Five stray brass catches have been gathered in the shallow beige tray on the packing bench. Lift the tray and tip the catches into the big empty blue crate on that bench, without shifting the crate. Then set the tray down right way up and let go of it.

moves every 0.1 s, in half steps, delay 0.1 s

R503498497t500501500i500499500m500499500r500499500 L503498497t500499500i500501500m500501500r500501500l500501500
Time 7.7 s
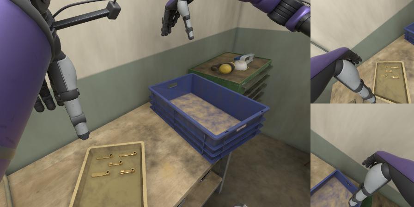C533 R528549506500600500432500573168t526482716i537682718m507683719r478684713l451681680e665524486 L436566343500600500568500427168t526519716i537317718m507317719r478316713l451319680e461561216

R503502492496500501500t500509501i500491501m500491500r500491500l500494504 L501498499500502500500t500491501i500509501m500509500r500509500l500507504
R507506481487502504500t500512501i500486501m500488500r500488500l500491505 L499502501501504501500t500487501i500514501m500512500r500512500l500508504
R512514465474506504500t500515501i500487500m500488500r500488500l500494503 L498508504501508501500t500485501i500513500m500512500r500512500
R517520450459510505500t500513500i500489500m500488500r500488500l501496502 L497510505500512503500t500487500i500512500m500512500r500512500l501507503
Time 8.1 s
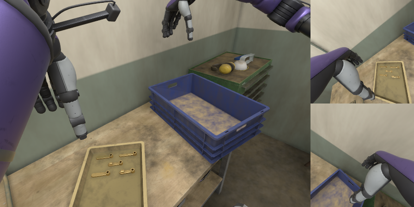C533 R529550503498600494433504574152t526493717i537669720m507673719r478673713l451674684e666525487 L435567343500600500566500425152t527507717i537330720m507327719r478327713l452328685e461562216

R519528434447514504500t500512500i500488500m500488500r500488500l501491504 L492514509500516503500t499487500i500512500m500512500r500512500l500509504
R520534423439518504500t500512500i500488500m500488500r500488500l500488505 L492520512501518504500t499487500i500513500m500512500r500512500l499513504
R517534417433522501500t500513500i500488500m500488500r500488500l500489504 L491522514503520503500t500494500i500511500m500512500r500512500l499505502
R514530420431524495500t500512500i500488500m500488500r500488500l500489502 L491520511503520503500t500496500i500505500m500505500r500505500l499503500
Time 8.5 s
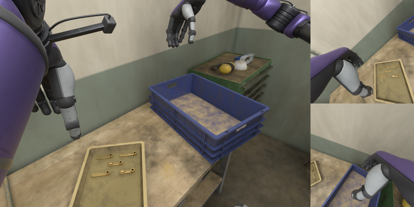C533 R532556486491589456442531575120t526509718i537654719m507657719r478658713l452660690e669534491 L434571346497600499556501417119t526490718i537347719m507343719r478342713l453347692e461564215

R510524421433526491500t500510500i500488500m500488500r500488500l500488501 L490520509503518503500t500496500i500502500m500505500r500505500
R506522425434528486500t500510500i500488500m500488500r500488500l500488500 L491522511504518504500i500502500m500501500
R503518428437530481500t500509500i500488500m500488500r500488500l500489500 L488522511503518506500t501487500i500508500m500504500l499496498
R500516431440530478500t500509500i500495500m500489500r500490500l500491500 L490520509503520506500t500496500i500502500m500501500
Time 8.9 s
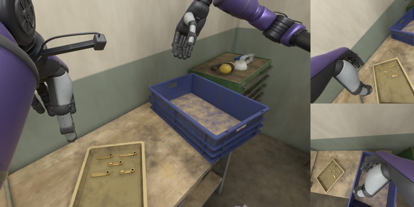C533 R533560467480559422461568562090t526523718i537638719m507641719r478641713l452644691e671548496 L431576349495600500542503409109t526486718i537351719m507348719r478349713l453352693e462566214

R495514432440528475500t500502500i500496500m500495500r500495500l500496500 L491522511503520503500t500502500i500498500m500502500
R492514434442528474500t500502500m500497500r500497500l500498500 L491522511503518503500l499494498
R487512437445530471500t500503500l500499500 L489522512503518503500t500504500l498493498
R485510438445530469500i500498500m500498500e473550494 L489522512501518504500i500499500
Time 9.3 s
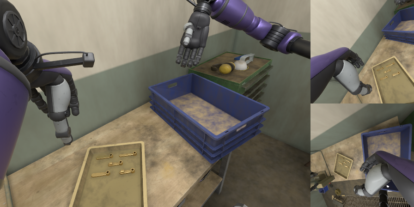C533 R529561450463522410491596527077t526529718i537632719m507633719r478634713l452637691e671563498 L428582352492600502525504403108t526485718i537351719m507351719r478349713l454352693e462569214

R481508439445530469500t500511499i500494499m500496499e476548494 L491520511501520504500
R478508442448530469500t500503500i500498500m500499500e479548495 L491520511503520506500
R475510445449532467500t500498500i500502500m500501500e480544496 L491522511504518504500
R471510443450532465500e482544495 L490522509503518503500e488514532
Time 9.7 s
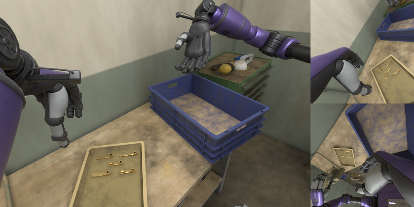C533 R524562439445500416514599491068t527536717i537629719m507631719r478633713l452637691e672570498 L425586355490599504511505401108t526485718i537351719m507351719r478349713l453350693e461570215

R469508444452532465500 L488520511501518504500
R465508446452532465500 L489518512501518504500
R463512447452534465500 L492522512501520504500
R460514447454534466500 L489522512501520504500
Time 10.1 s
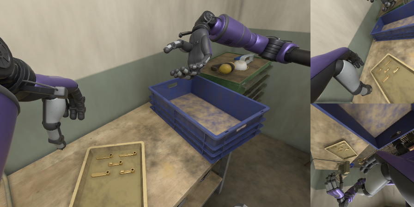C533 R514563429423490437531581450074t526532717i537632719m507632719r478633713l452637691e673577499 L423591358488599506495506400108t526485718i537351719m507351719r478349713l453350693e460573217

R460514450452534468500 L488522511501518504500
R459518451451534469500 L491520511501518504500
R459524451451534472500 L492520512501518504500
R457528452449534476500 L489520512501518504500
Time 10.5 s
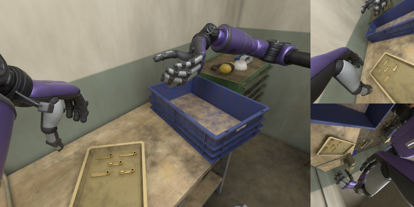C533 R501568419405494470525543413074t526531717i537632719m507632719r478633713l452637691e674581499 L420597362486599509478506403108t526485718i537351719m507351719r478349713l453350693e459576222

R459532454446532479500 L488522511501520504500
R459534454444530480500 L490522509501520504500
R458538457446530481500 L492522512501518504500
R461538457447528483500 L491520511500518506500
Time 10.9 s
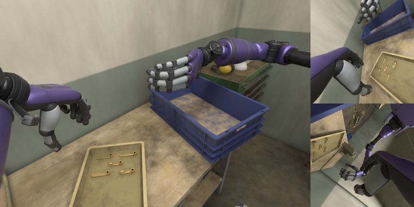C533 R492575413400502495505504400074t526531717i537632719m507632719r478633713l452637691e672580498 L417601365485598512464506407108t526485718i537351719m507351719r478349713l453350693e458578225

R463540455448528484500 L488520511500518506500
R464542454449528482500e435486475 L489520512500518503500
R466546456450530477500e427482469 L491522511500518503500
R465552458452532473500e416476460 L491522511501518504500
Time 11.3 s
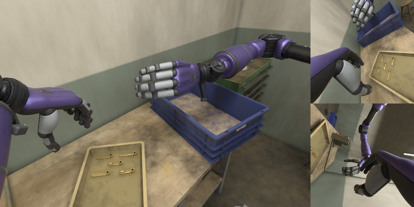C533 R483586407403519516478464409074t526531717i537632719m507632719r478633713l452637691e662569495 L414606368485598515450506414108t526485718i537351719m507351719r478349713l453350693e457580231

R468558461454534469500 L491528511500518506500
R469564463455536465500 L489536512500518506500
R471566464458538462500 L489542512500518506500e491514559
R476570465461538460500e412464434 L490548509498518504500e494514556
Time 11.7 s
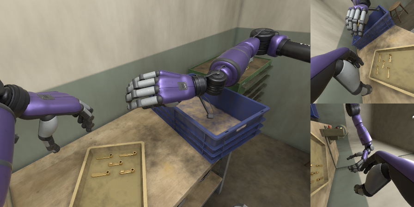C533 R476604400421554530440444443074t526531717i537632719m507632719r478633713l452637691e639558482 L412615371485597518436504424108t526485718i537351719m507351719r478349713l453350693e455583239

R482570462463536458500e416466430 L491552511500518506500e494520559
R484568464464536457500 L489554512500518506500e495522561
R488572463467536454500 L489556512501518504500e495520561
R491570463467536454500 L491556511500518503500
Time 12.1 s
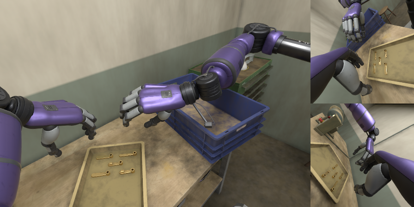C533 R474621394449581529414456474074t527531717i537632719m507632719r478633713l452637691e626551470 L409625374485597521426503433108t526485718i537351719m507351719r478349713l453350693e455586243

R496566463468534456500e434556441 L491552508498516504500
R499558466474530462500e442600453 L492546509500514506500
R503550473479522471500e457598464 L495534510500510506500e497516559
R504536480485514481500e475566475 L498526504497508503500e501508552
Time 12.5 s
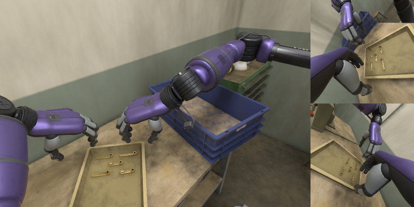C533 R475636386487598516401486505074t527531717i537632719m507632719r478633713l452637691e611558456 L407637376485596523418501443108t526485718i537351719m507351719r478349713l453350693e455589250

R501512489493508493500 L497504503500504503500
L506504497
R502502496 L504502499
hold
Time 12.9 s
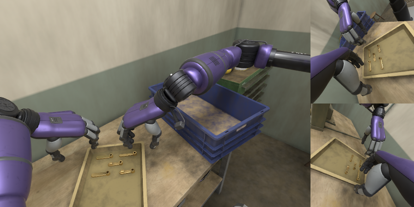C533 R476640384495599511401494511074t526531717i537632719m507632719r478633713l452637691e607565452 L407639377485596523416500445108t526485718i537351719m507351719r478349713l453350693e455590252

hold
hold
hold
R503496497 L503496497
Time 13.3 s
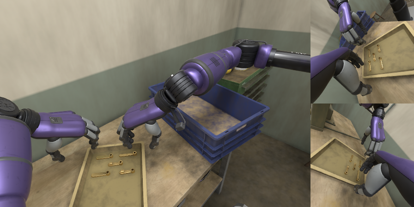C533 R476640384494599511401493510074t526531717i537632719m507632719r478633713l452637691e607565452 L406639377485596523416500445108t526485718i537351719m507351719r478349713l453350693e455590252

R504496496500502500500 L503494497
hold
hold
hold
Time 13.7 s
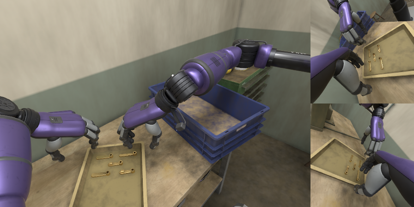C533 R476640383494599511401493511074t526531717i537632719m507632719r478633713l452637691e607565452 L407639377485596523416500445108t526485718i537351719m507351719r478349713l453350693e455590252

R500508500t500502500i500499500m500499500r500498500l500499500 L501510499t500498500i500502500m500502500r500502500l499494498
R503520500t500505500i500496500m500495500r500495500l500496500 L503522497t500495500i500505500m500505500r500505500l499497498
R503538500r500495500 L503540500t500495500m500505500r500505500l499497498
R501552501500498500500t500504500i500496500m500495500r500495500l500496500 L501552501t500495500i500505500m500505500r500505500
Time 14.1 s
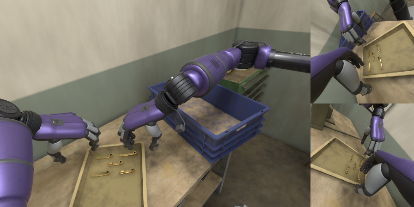C533 R476643384494599511401493511069t527534717i536629719m507629719r478630713l452634691e607566452 L407642377485596523416500445102t526482718i537354719m507354719r478353713l453352693e455591252

R501558501t500503500i500496500m500495500r500495500l500496500e497544500 L503560500t500496500i500505500m500505500r500505500
R503560500t500503500i500496500r500495500l500496500e501562501 L501558499t500496500i500505500m500505500r500505500e504524531
R503552497t500503500i500496500m500495500r500495500l500496500e503580500 L501550499t500496500i500505500m500505500r500505500l498489497e502518533
R503542497t499504500i500496500m500496500r500495500l500496500e503568497 L501536499t500496500i500505500m500505500r500505500
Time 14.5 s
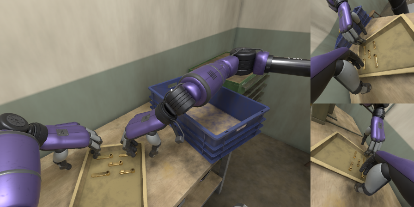C533 R476656384495599511401494510059t527538718i536624719m507623719r478623713l452629691e607574452 L406656377485596522416500445091t527477718i537360719m507360719r478359713l453353694e456596251

R504536499t499504500i500496500m500496500r500495500l500495500e504546499 L504528496t500496500i500505500m500505500r500505500
R501526499t500504500i500496500m500496500r500495500l500495500e501528499 L503518497t500496500i500505500m500505500r500505500
R501516499t500504500i500496500m500496500r500495500l500495500 L503510497t500496500i500505500m500505500r500505500
R503508497t500504500i500496500m500496500r500495500l500495500 L503504500t499496500i500505500m500505500r500505500
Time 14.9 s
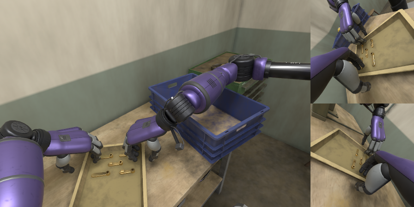C533 R476664384495599511401493510049t526543718i536619719m507618719r478617713l452623691e607583452 L407662377485596523416500445079t527472718i536367719m507367719r478365713l452345691e456598251

R503502497t500504500i500496500m500496500r500495500l500495500 L501500499t499496500i500505500m500505500r500505500
R503500497t500504500i500496500m500496500r500495500l500495500 Lt500497500i500505500m500505500r500505500
Rt500505500i500496500m500496500r500495500l500494500 Lt500496500i500505500m500505500r500505500
R501500499t500505500i500496500m500496500r500495500l500494500 Lt500496500i500505500m500505500r500505500
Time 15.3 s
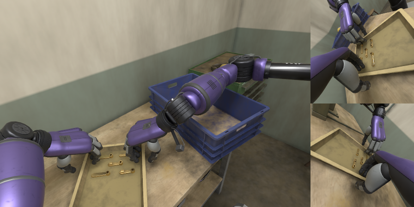C533 R476664384494599511401493510038t526549718i536613719m507612719r478610713l452616691e607584452 L407662377485596523416500445067t526468718i536374719m507374719r479373713l452345691e456599251

Rt500505500i500496500m500496500r500501500l500494500 L501500499t500496500i500505500m500505500r500505500
Rt500505500i500496500m500496500r500501500l500494500 Lt500496500i500505500m500505500r500505500
Rt500505500i500496500m500496500l500494500 Lt500496500i500505500m500505500r500505500
Rt500505500i500496500m500496500l500494500 Lt500496500i500505500m500505500r500505500
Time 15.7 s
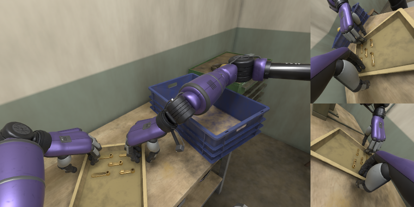C533 R476665384494599511401493510028t527554718i536609719m507607719r478610713l451608691e607584452 L407663377485596523416500445057t526463718i536380719m507380719r479378713l452345691e456599251

Rt500505500i500496500m499500500l500494500 L501500499t500496500i500505500m499505500r500505500
Rt499505500i500495500m500501500l501494500 Lt500496500i500505500m499505500r500505500
Rt499505500i500495500l501494500 Lt500496500i500505500m500505500r500505500
R503500500t500499500i500495500l500494500 L503500497t500496500i500505500m500501500r499505500
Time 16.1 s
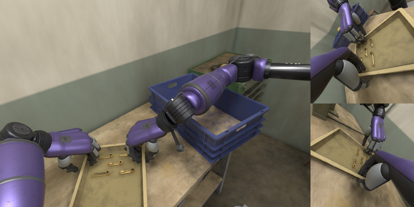C533 R476665384494599511401493510020t526559718i536603719m507607719r478611713l452600691e607584452 L407663377485596523416500445046t527458718i536387719m507386720r479384713l452345691e456599251

Ri500495500 L500502497500500500500t500496500i500505500m500499500r500505500
R501500499t501514496i500494498m500496499r500497499l500506500 L500504497t500496500i500505500r500506500
Rt502528491i499488495m500493497r500496499 L500506497t499496500i500505500
Rt504538486i499482492m500490496r500494498 L500508497t499495500i500505500r500507499
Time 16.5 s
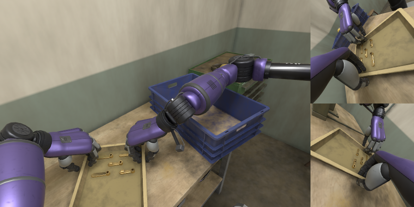C533 R476665384494599511401493510016t526561718i537600720m507606719r478610713l452600691e608584452 L407663377485596524416501446038t527454718i536393720m507386720r478387714l452345691e457600251

L497508497t500496500i500506500r500507499
Rt504535487 Lt500496500i500506500r500507499
Lt500496500i500506500r500507499
Lt500496500i500506500r500507499
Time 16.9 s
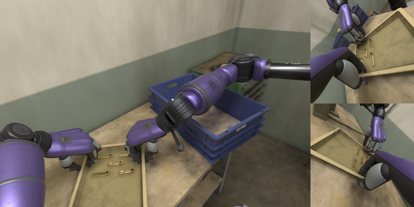C533 R476665384494599511401493509014t526563717i537601719m507606719r478610713l452603691e608584452 L407663378485596525416501446029t526448718i536400720m507386720r478390714l452345692e457600251

Rr501494498 Lt500501500i500506500r500507499
Lt500500499m500501500r501508499
Lt501486496i500506497m500505498r501510499l500498499
Lt503471492i499512494m501508497l501499500
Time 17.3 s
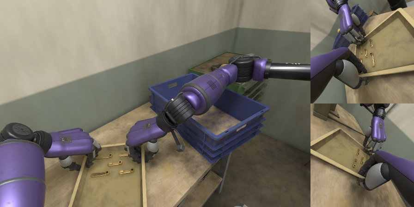C533 R476665384494599511401493509014t526563717i537601719m507607719r478610713l452603691e608584452 L407663378485596525416501446026t526448718i536406720m507386720r478391714l451345692e457600251

Lt504462487i499517492m501509496
Lt504464488i499516494r500510498
Lt504465488m500504499
Lr501511497l500501500
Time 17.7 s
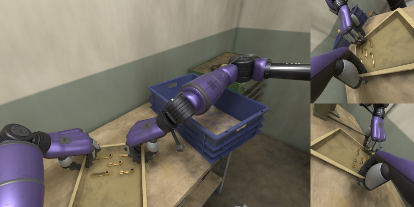C533 R476665384494599511401493509014t526563717i537601719m507607719r478610713l452603691e608584452 L407663377486595526415502447018t526444717i537407719m508393717r477391715l452345691e457600250

hold
hold
R504492499 L499504499r501511497l501500500
R504484499 L499496499
R505470503 L501482499
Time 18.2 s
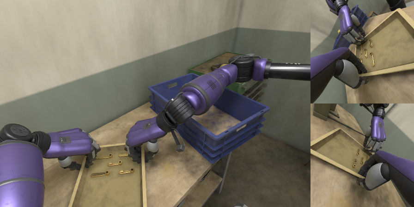C533 R476664384494599511401493509014t526563717i537601719m507607719r478610713l452603691e608584452 L407663378486596526415502447018t526444717i537406719m508393717r477391715l451346692e457600251

R508456506 L507464502496492501500
R516440515500500500500e509474516 L515442508496492501500i498518492m500506498r500501500
R523430525500498500500e520468528 L523430514497492503500
R531424537500496500500e529470538 L531426520497490503500
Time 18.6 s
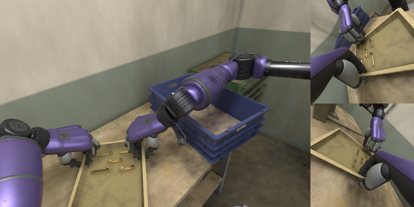C533 R478658386494599511401493508014t526563717i537601719m507607719r478611713l452603691e609580455 L408657378486596524416502446018t526443717i537405719m508391717r478402712l451347692e456598251

R537422547499494499500e540470548 L538424525497488503500
R542416553499494499500e547470552 L545422527497486503500t506468489
R544412558499492499500e548470551 L548418530500486503500
R546416558500492497500m501489495e547474547 L552418531501488501500
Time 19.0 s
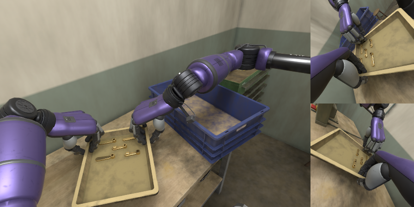C533 R484642396492599511400492502014t526563717i537601719m507607719r478611713l452603691e618572466 L416641384484596522420501440019t525443717i536405719m508391718r478401713l451346692e455592250

R544418558500494497500e550472544 L549418531501488501500e494476538
R544418558500494497500e549472540 L549420531500486500500e495472539
R545418559500492497500e549472537 L552418531500486500500e495472545
R548422559500492497500e550478535 L555422531501488501500e495474545
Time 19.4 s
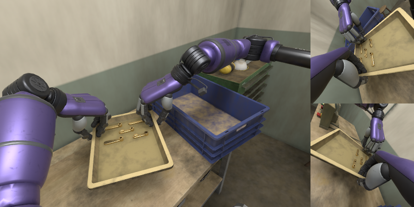C533 R494625409491599510401492494014t526564717i537601719m508607719r478611713l452603691e631564477 L426625391482596521425501433019t525443717i536405719m508391718r478401713l451346692e454587251

R548430562500492497500e553486536 L555430534501486501500
R549440566500492497500e555490534 L559442536501484501500
R553452571501490499500e563500537 L566452538501484501500
R560466576503490500500e566514538 L573464542503484503500
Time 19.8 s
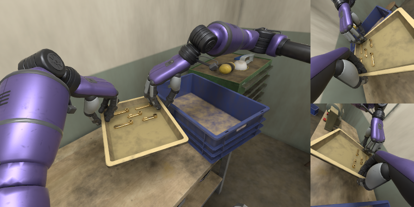C533 R504611422491599510402492484014t526564717i537601719m508607719r478611713l452603691e645559486 L438611398480596519432501427019t525443717i536405719m508391718r478401713l451346692e454581255

R564478580503490500500e572522538 L577476544503484503500
R562484581503488500500e570520534 L581482546504482504500t507468489i499518493m500508497
R563486583503488500500e569520529 L583484544504482504500
R565486582503488500500e569526527 L584484543505484503500
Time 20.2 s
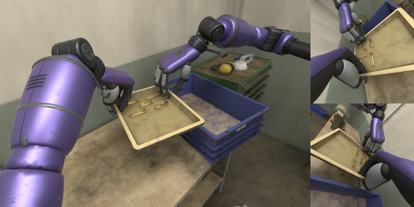C533 R516606439487599511404491473014t526564717i537601719m508607719r478611713l452603691e663561495 L454606408476595519441501419019t525443717i536405719m508391718r478401713l451346692e454579259

R565486582503488500500e565526522 L585486544504484502500
R562492581503488497500e559524517 L585490547504482502500
R561490583503488497500e552520513 L584490549503482503500
R562488581503488497500e553520511 L587490546503482503500
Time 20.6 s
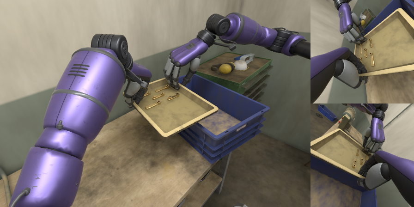C533 R530604457484598512409490460014t526564717i537601719m508607719r478611713l452603691e682566501 L472603419472594518451503413019t526443717i536405719m508391717r478401713l451346692e454577267

R562486579503490500500e545518508 L588486545505482503500
R564488577503490500500t505533488e544520507 L591490545504484502500
R561486577504488499500e537518505 L588488547503484503500
R560488576503488497500e527514503 L587492546503484503500
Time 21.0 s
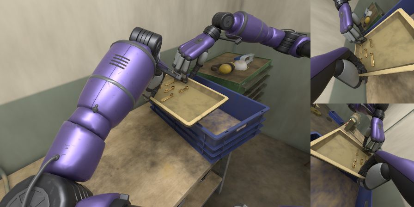C533 R544603477479597513415489448014t526564717i537601719m508607719r478611713l452603691e701571504 L492602430468593517464505407019t526443717i536405719m508391717r478401713l451346692e456573286

R556490571503490497500e520512501 L584492543503484503500
R548486559503494497500e516508499 L572490535503486503500
R539488546503496497500e504508499 L559490527501488501500
R528492531503498497500e492504500 L543494518500492500500e518508553
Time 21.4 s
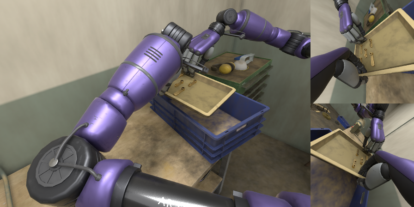C533 R554601490477597512421489440014t527564717i537601719m508607719r478611713l452603691e708572504 L507601439464592516473506404019t526443717i536405719m508391717r478401713l451346692e460570298

R516494521e484502501 L525498510500494500500
R508496509500502497500e479502500 L511500503
Re476500500
hold
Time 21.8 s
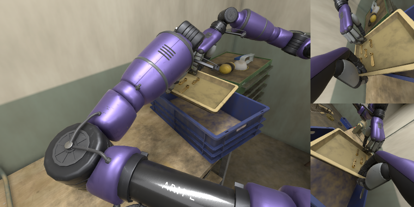C533 R558602496477597512423490437014t527564717i537601719m508607719r478611713l452603691e710573504 L513601442463592516476507403018t526442717i536405719m508391718r478401713l451346692e462569305

L502496496
R500492500 Lt507469489m500509496
R500488503503504503500 L500492503501496504500
R500482508507504507500 L498484507504496507500
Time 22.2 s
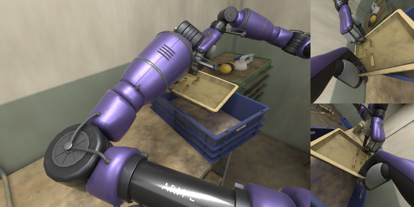C533 R558601496477597513423490437014t527563717i537601719m508607719r478611713l452603691e710572504 L513600442464592516476508403018t526443717i536405719m508391717r478401713l451346692e462570305

R498474518511504512500 L496476517509498513500
R494468527513504518500 L494470524515498519500
R492464534517504525500 L493466531519496524500
R495462537521504527500 L492464534521496527500
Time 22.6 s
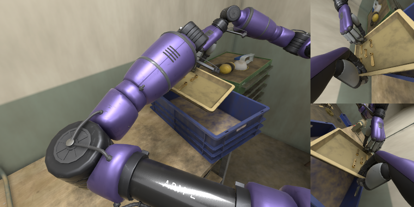C533 R556597500469593520424489436014t526563717i537601719m508607719r478611713l452603691e713573504 L511596447456587523475513404018t526443717i536405719m508391717r478401713l451346692e463569306

R500458533523504528500e533516498 L497464532523498528500
R504460526521502529500e537520496 L500464524523498528500
R512462519521502529500e539526495 L508466517523498528500
R516464515521504529500e547528493 L515466514523498528500
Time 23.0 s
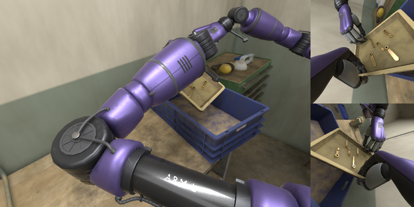C533 R553589509451580536427485434014t526563717i537601719m508607719r478611713l452603691e723575503 L509588455440571537472524407019t526443717i536405719m508391717r478401713l451346692e464568309

R518466514521504529500e546526491 L515468511523496528500
R519470510521502529500e542528490 L515472508523496525500
R522474507520502528500e543530488 L518478505521496524500
R525476507520502528500e542528487 L520480504520496525500
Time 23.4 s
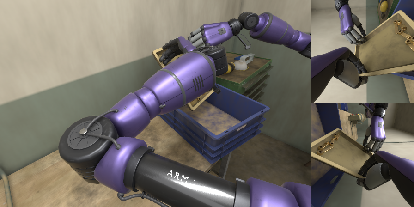C533 R555581513436559549430482431014t527563717i537600719m508606719r478610712l452603691e738580500 L511581459426547549465535413019t526443717i536405719m508391717r478401712l451346692e465571312

R528482507518502527500e540528485 L524484503520496525500
R529484506518500527500e542526484 L524486503521496524500
R531488505521500527500 L524490503520496522500
R530492503521502527500t505534487i499483494r500494498 L524494503521496524500
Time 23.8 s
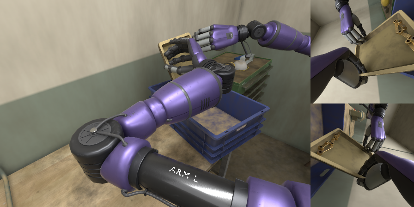C533 R560576515426535557434480427014t527563717i537601719m508606719r478610713l452603691e752584495 L515576461419521555457542420019t526443717i536405719m508391717r478401713l451346692e468576316

R530494500520502528500 L527494500521496524500e512532522
R531496496518502527500 L527498497521498524500e515532519
R530498495514502522500 L521498497517498519500e511526515
R524496494513500518500 L519496497513496515500e512522516
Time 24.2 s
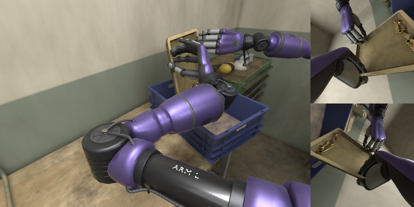C533 R565573516421509561439480424014t527563717i537601719m508606719r478610713l452603691e763589490 L521573462418495556448546428018t526443717i536405719m508391717r478401713l451346692e470582320

R520500495511500515500 L516496497512496511500e512522516
R521490497510502518500 L517490498513498512500e512522513
R523490496512502519500e488568492 L519490497513498515500e512520513
R524480497514502522500e489566491 L520482495516498515500t509469489m499510496e512512516
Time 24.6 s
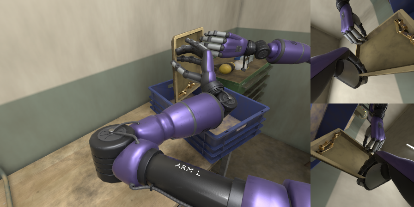C533 R569572515421493560442481421014t527563717i537601719m508606719r478610713l452603691e768594486 L525572461419479555442546433018t526443717i536405719m508390717r478401713l451346692e472585323

R524476497515502519500 L520474495516498515500e512508516
R523466496513502521500 L517466495516496515500e510500518
R522464494513502521500 L516462494516496515500
R521468497512502519500 L517464495515498514500
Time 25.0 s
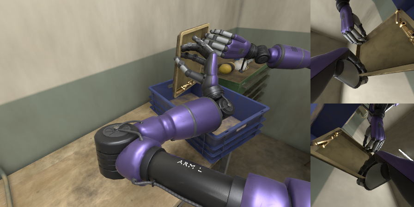C533 R574566514423475558444482419014t527563717i537601719m508607719r478611713l452603691e771601483 L530567461423462551436545438018t526443717i536405719m507391717r478401713l451346692e474585325

R520470498510502518500 L514468498515498511500
R516478497508502515500 L510476496512498508500
R511484498505502512500 L506482495510498505500
R509490498502502509500 L503486497507500502500
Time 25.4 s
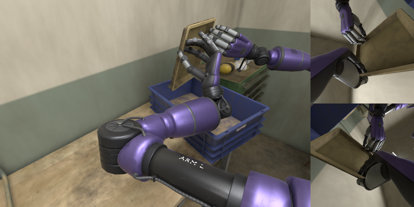C533 R578560514426462556446484417014t527563717i537601719m508607719r478611713l452603691e771605482 L534560460428449547431544442018t526442717i536405719m507390717r478401713l451346692e475584327

R506494497 L500490497
hold
hold
hold
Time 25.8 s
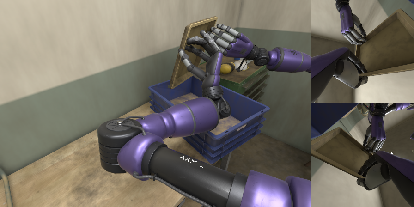C533 R578558514428459556446484418014t527563717i537601719m508607719r478610713l452603691e771607482 L535559460429447546430543443018t526442717i536405719m507390717r478401713l451346692e475583328

hold
R501500499496500498500 L495498497502498493500
R496504498492500494500 L490500498498498489500e501508501
R489506499488500489500 L483504499492498483500e497508494
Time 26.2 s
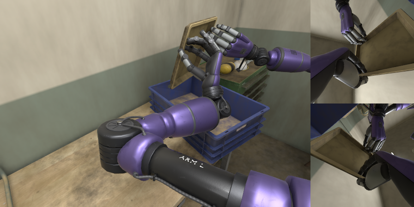C533 R578559514427460556445484418014t527563717i537601719m508607719r478610713l452603691e771606482 L534559460429448547431543442018t526442717i536405719m507390717r478401713l451346692e475583328

R483510499484500485500 L477506499488500478500e495510488
R483508499483500483500 L476506497487500477500e491506487
R485508498481500485500 L479504497487500479500
R486504499481498485500 L480500499487498479500
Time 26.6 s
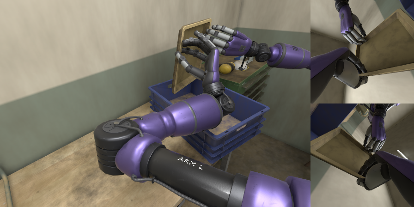C533 R574561515424475560443483420014t527563717i537601719m508607719r478610713l452603691e769603484 L530562461423462551436545437018t526442717i536405719m507390717r478401713l451346692e473582325

R486500496484498488500 L480496499491498481500
R489494497487498488500 L483492496494498484500
R490492495488498489500 L485492498494498484500
R492492497488500489500 L487490498494498484500t508470490m500511496
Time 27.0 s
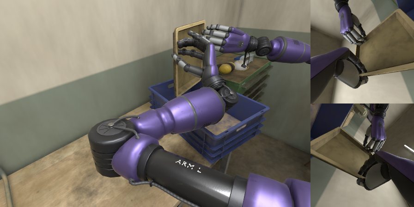C533 R570563515422490561441481421014t527563717i537601719m508607719r478610713l452603691e767594487 L526563461419477554442545432018t526442717i536405719m507391717r478401713l451346692e472580323

R492492497486500491500 L487490498495498486500e497498494
R488488495486500491500e468460521 L483486496495498486500e496492493
R487484498487500488500m500488495r501494498e463466522 L483482496492498483500e495490491
R487484498485500486500e456474523 L483482496490498482500
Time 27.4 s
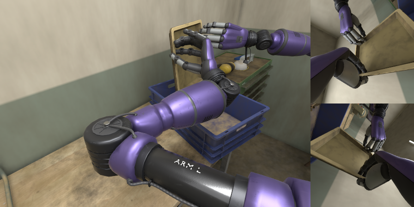C533 R567562516421502562439480423014t527563717i537601719m508607719r478610713l452603691e765583490 L523562462418488556445545429018t526442717i536405719m507391717r478401713l451346692e471577322

R487480498485500489500e451488523 L482478498490498482500
R483480496481500485500e443494527 L478478496487498477500
R478480496476502479500 L473478494483496472500
R475486493475502475500 L471484491480496469500
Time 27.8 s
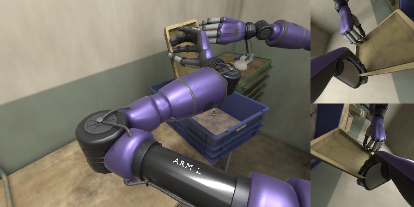C533 R563560516422518560437480425014t527563717i537601719m508607719r479610712l452603691e759578493 L519560462417505556451543424018t526442717i536405719m507391717r478401713l451346692e469571319

R476492492475502475500 L469488490479498468500e490482480
R474500486473504476500 L465498485480498469500e486486472
R469506477474506477500e412480525 L459502481480498472500e481490461
R461516462476510482500e414478521 L446510470482502473500e475502442
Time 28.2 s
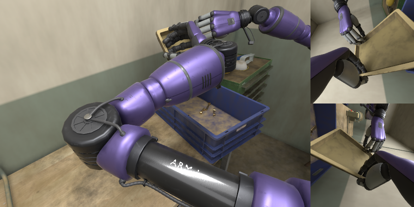C533 R558561514429546554433481429014t527563717i537601719m507607719r479610712l452603691e743572499 L513561460421532553459537417018t526443717i536405719m507391717r478401713l451346692e467563315

R453518445478512485500e410480516 L431510459484504476500e466508423
R449530428480514486500e406486515 L424522448483508478500e461518403
R443532422481516488500e403486512 L414524446483510481500e463518393
R441534416481518488500e399492510 L411526443483510481500
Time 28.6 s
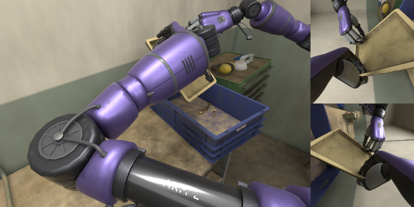C533 R548568504442565549425481436014t527563717i537601719m507606719r479610712l452603691e727566502 L501566453431552550459529413018t527443717i536405719m507391717r478401713l452346692e460561298

R443534412479518489500e392494505 L413528441484508482500
R444534413479516489500 L413528441484508482500
R442532415481514490500 L414530446481508482500
R442534415481516488500e387492491 L414532446481508482500
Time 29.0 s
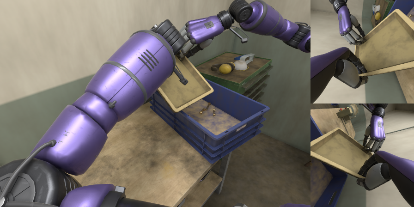C533 R536577486455578544416481449014t526563717i537600719m507606719r479610712l452603691e706561503 L483574441443566549452522415018t527443717i536405719m507392717r478401713l452346692e455562274

R442536415481516488500e389492487 L417536446480506483500
R443534412479516489500e390498483 L418538444480506483500
R445536412479516489500e391504477 L419538446480506483500
R445534415481516490500e392506473 L421540447480506483500t507470490i499518493m501511495
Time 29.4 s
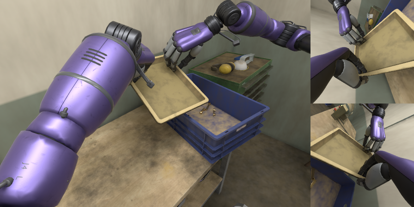C533 R524586468469588536409485461014t526563717i537600719m507606719r479610712l452603691e683557500 L466583430457579543445515418018t527443717i536405719m507392717r478401713l452346692e454564259

R444538413482516489500e394510469 L422544446478506485500
R448544415484516491500e401516468 L428552446481504488500
R451548418486516494500e415520468 L433554450484504491500
R458552420487516498500 L442556450485504495500
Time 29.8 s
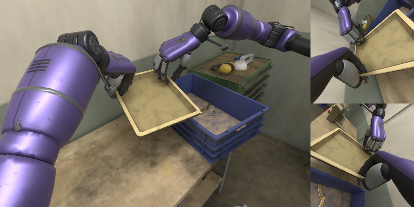C533 R512595450483595526404490472014t527563717i537601719m507606719r479610712l452603691e662556494 L450594419470588536438511422018t527443717i537405719m507392717r478401713l452346692e454568254

R461558420490514501500 L446558452487504498500
R462562421493514501500 L448562450487504498500
R463566423493514501500 L449566452487504498500e501520513
R462568421492514500500e438532464 L449564452489506499500e501518516
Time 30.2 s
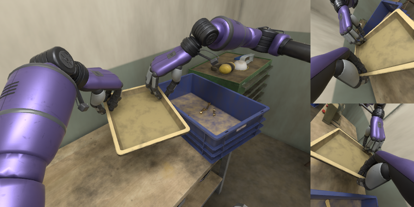C533 R503608433488597521402492482014t526563717i537600719m507606719r479610712l452603691e647560487 L438608408477592532432507427018t527443717i537405719m507392717r478401713l452346692e454574251

R463566423493514501500e438524461 L452564452487506501500e500518521
R463564423493514501500e439532458 L452564452487506501500e500520527
R462566421493514501500e437544454 L450566453489506499500e500522530
R463566423493514501500e438550451 L452566452489504499500e498520534
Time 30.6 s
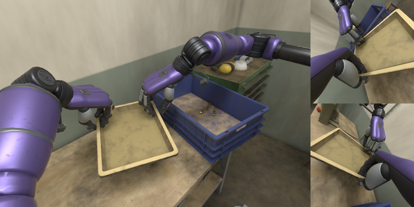C533 R493625415492598516401493493014t526563717i537600719m507606719r479610712l452603691e630565476 L426624397481594528425504435018t527443717i537405719m507392717r478401713l452346692e454580249

R463566423493514501500e442552450 L454566452489504499500e498520537
R466564426493514501500e445552450 L457564455490504501500e499520538
R470564430496514501500i498484494m500488494r500495499e449550449 L460564458491504502500e499520538
R471566435497512503500e455550449 L464566460493504504500e499522535
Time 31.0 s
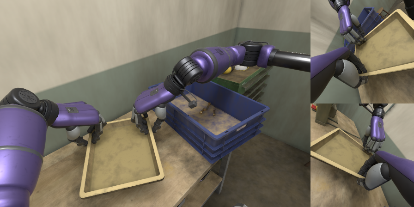C533 R485638401495599512400494500014t526563717i537600719m507606719r479610712l452603691e620571467 L417637388485596525420504440018t527443717i537405719m507392717r478401713l452346692e454583249

R474566438498510504500e459550451 L468566461493504504500e501522534
R479562446498510504500e466548456 L473560467496502504500e500522533
R484556455500510503500e472558460 L479556473496500504500e501522534
R490546468500508503500e483562469 L485546481496498504500e501518534
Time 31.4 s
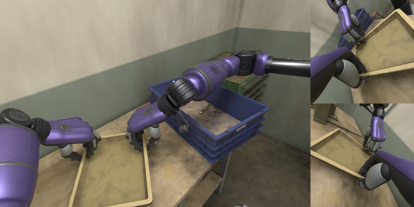C533 R479652389495599511400495507014t526563717i536601719m507606719r478610712l452603691e611579457 L410652380487596525416502445018t527443717i537405719m507392717r478401713l452346692e455588249

R495540480e493552480 L492538488e499516535
R501534489e498538491 L497530494e499514535
R503526495e502528496 L500524497497496503500e499514535
R504516496e501522499 L501516499e501512534
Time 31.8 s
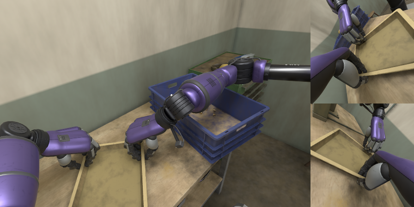C533 R476663384495599512401494509014t526563717i536601719m507607719r478610712l452603691e608588452 L407662377487596524415502447018t527443717i537406719m507392717r478401713l452346692e455592250

R504508499e501518499 L501510499e500508533
R504506499e500514497 L501512499
Re499510496
R503500497500504500500
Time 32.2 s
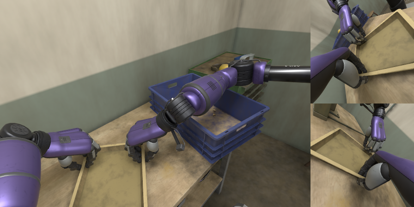C533 R476665384494599511401493509014t526563717i536601719m507606719r478610712l452603691e608590452 L407663377486596524415502447018t526443717i537406719m507391717r478401713l452346692e455591250

hold
R501504499t506531489i500485495m501489496 L499514499t506473491i498515494m500510496
Rt503514496i500493498m500495498r500498499 Lt503488497i499507498m500505498
R501502499t500499500i500501500m500501500r500501500 L499512499t500501500i501500500m500499500
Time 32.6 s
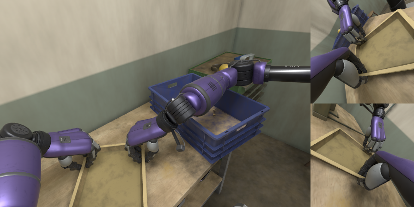C533 R476665384494599511401493509015t526563717i537601719m507607719r478610712l452603691e608590452 L407663377486596524415501447019t526443717i536405719m507391716r478401713l452346692e455591250

R503500500t500498500i499502500m500502500r500502500l500502500 L499510499t501502500i501498500m500498500r500498500l500498500
R503500500t500497500i499503500m500503500r500503500l500504500 L500508497t501503500i500497500m500497500r500496500l500497499
R503496500t500497500i500503500m500503500r500504500l500505500 L500504497499498501500t501503500i500496500m500496500r500495500l500496499
R501492499t500490500i500510500m500509500r500508500l501513500 L501500499t501509500i499486500m500489501r500482501l500492497
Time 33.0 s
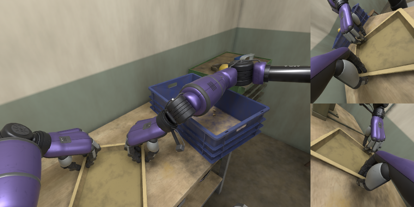C533 R476665384494599511401493510021t526560718i536604719m507610719r478613712l452606691e608590452 L407663377485596524416501445025t526446717i537402719m507389716r478399712l451344691e455591249

R501480499t500482500i501519500m500517500r500516500l501514500 L503486497t500517500i499475500m500481502r500471501l501489496
R501468499t500476500i501524500m500520500r500522500l501517500 L504470499t500523500i499472499m500477502r500462500l500483493
R503448497t500481500i501518500m500516500r500516500l500518500e499478501 L504448499501500501500t500525500i500468500m500476502r501477499l500485493
R503432497m500506500r500506500l499515500e494466500 L504432499504500502500t500524500i500473500m500475501r500479500l499487493
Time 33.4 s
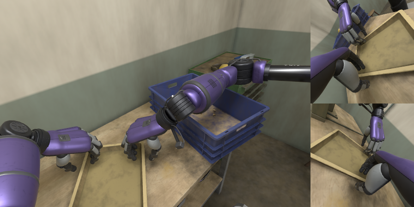C533 R476660384494599511401493511064t526538718i537627719m507630719r478634713l453625692e608588452 L407659377485596524416501445072t526467718i536373719m507365719r478363712l451328685e455590249

R503418497r500497500e494460500 L503418497507500502500t500514500m500485500r499489501
R500410497e495460497 L503410495511500501500i500493500m500495500l500496498
R500410497m500499500e497440497 L503412495516500499500m500503500l501500500
R501420499e496428496 L502420493518500500500m500504500l501500500
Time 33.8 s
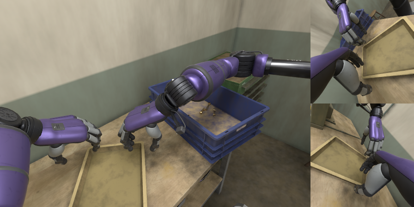C533 R476640384494599511401493511075t526531718i537632719m507633719r478634713l452637692e607574452 L407639377483593532416504445110t526486717i536351719m507348719r478350713l451319680e455584243

R500438497e501448499 L503444495516500499500
R501464499 L502468496510500499500l500500501
R500478500 L500480500506500500500l500503502
L504494499l500504502
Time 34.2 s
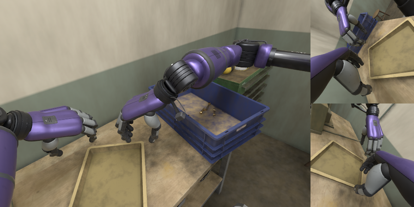C533 R476630384494599511401493511075t526531718i537632719m507632719r478634713l452637692e607564452 L407630377483590539417508446109t526486718i536351719m507350719r478349713l451319680e456583238

Ll500505503
Ll500504502
L501498499l500504502
Ll500505502
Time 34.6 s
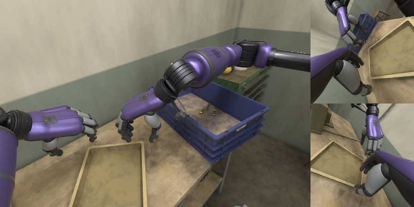C533 R476630384494599511401493511075t526531718i537632719m507632719r478634713l452637692e607564452 L407630377483590539416508446109t526486718i536351719m507350719r478349713l451326684e456583238

Ll500505502
Ll500505503
Ll501506503
Ll501507503
hold
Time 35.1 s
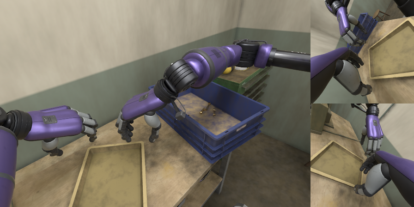C533 R476630384494599511401493511075t526531718i537632719m507632719r478634713l452637692e607564452 L407630377483590539416508446109t526486718i536351719m507350719r478349713l452335688e456583238

Ll500504502
Ll500504502
Ll500506502
Ll500505501
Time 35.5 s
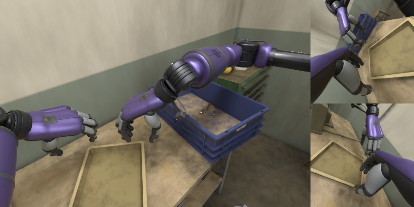C533 R476630384494599511401493511075t526531718i537632719m507632719r478634713l452637692e607564452 L407630377483590539416508446109t526485718i536351719m507350719r478349713l452341690e456583238

Ll500503500
hold
hold
hold
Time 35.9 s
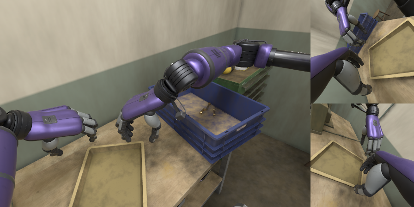C533 R476630384494599511401493511075t526531718i537632719m507632719r478634713l452637692e607564452 L407630377483590539416508446109t526485718i536351719m507350719r478349713l452346691e456583238

done
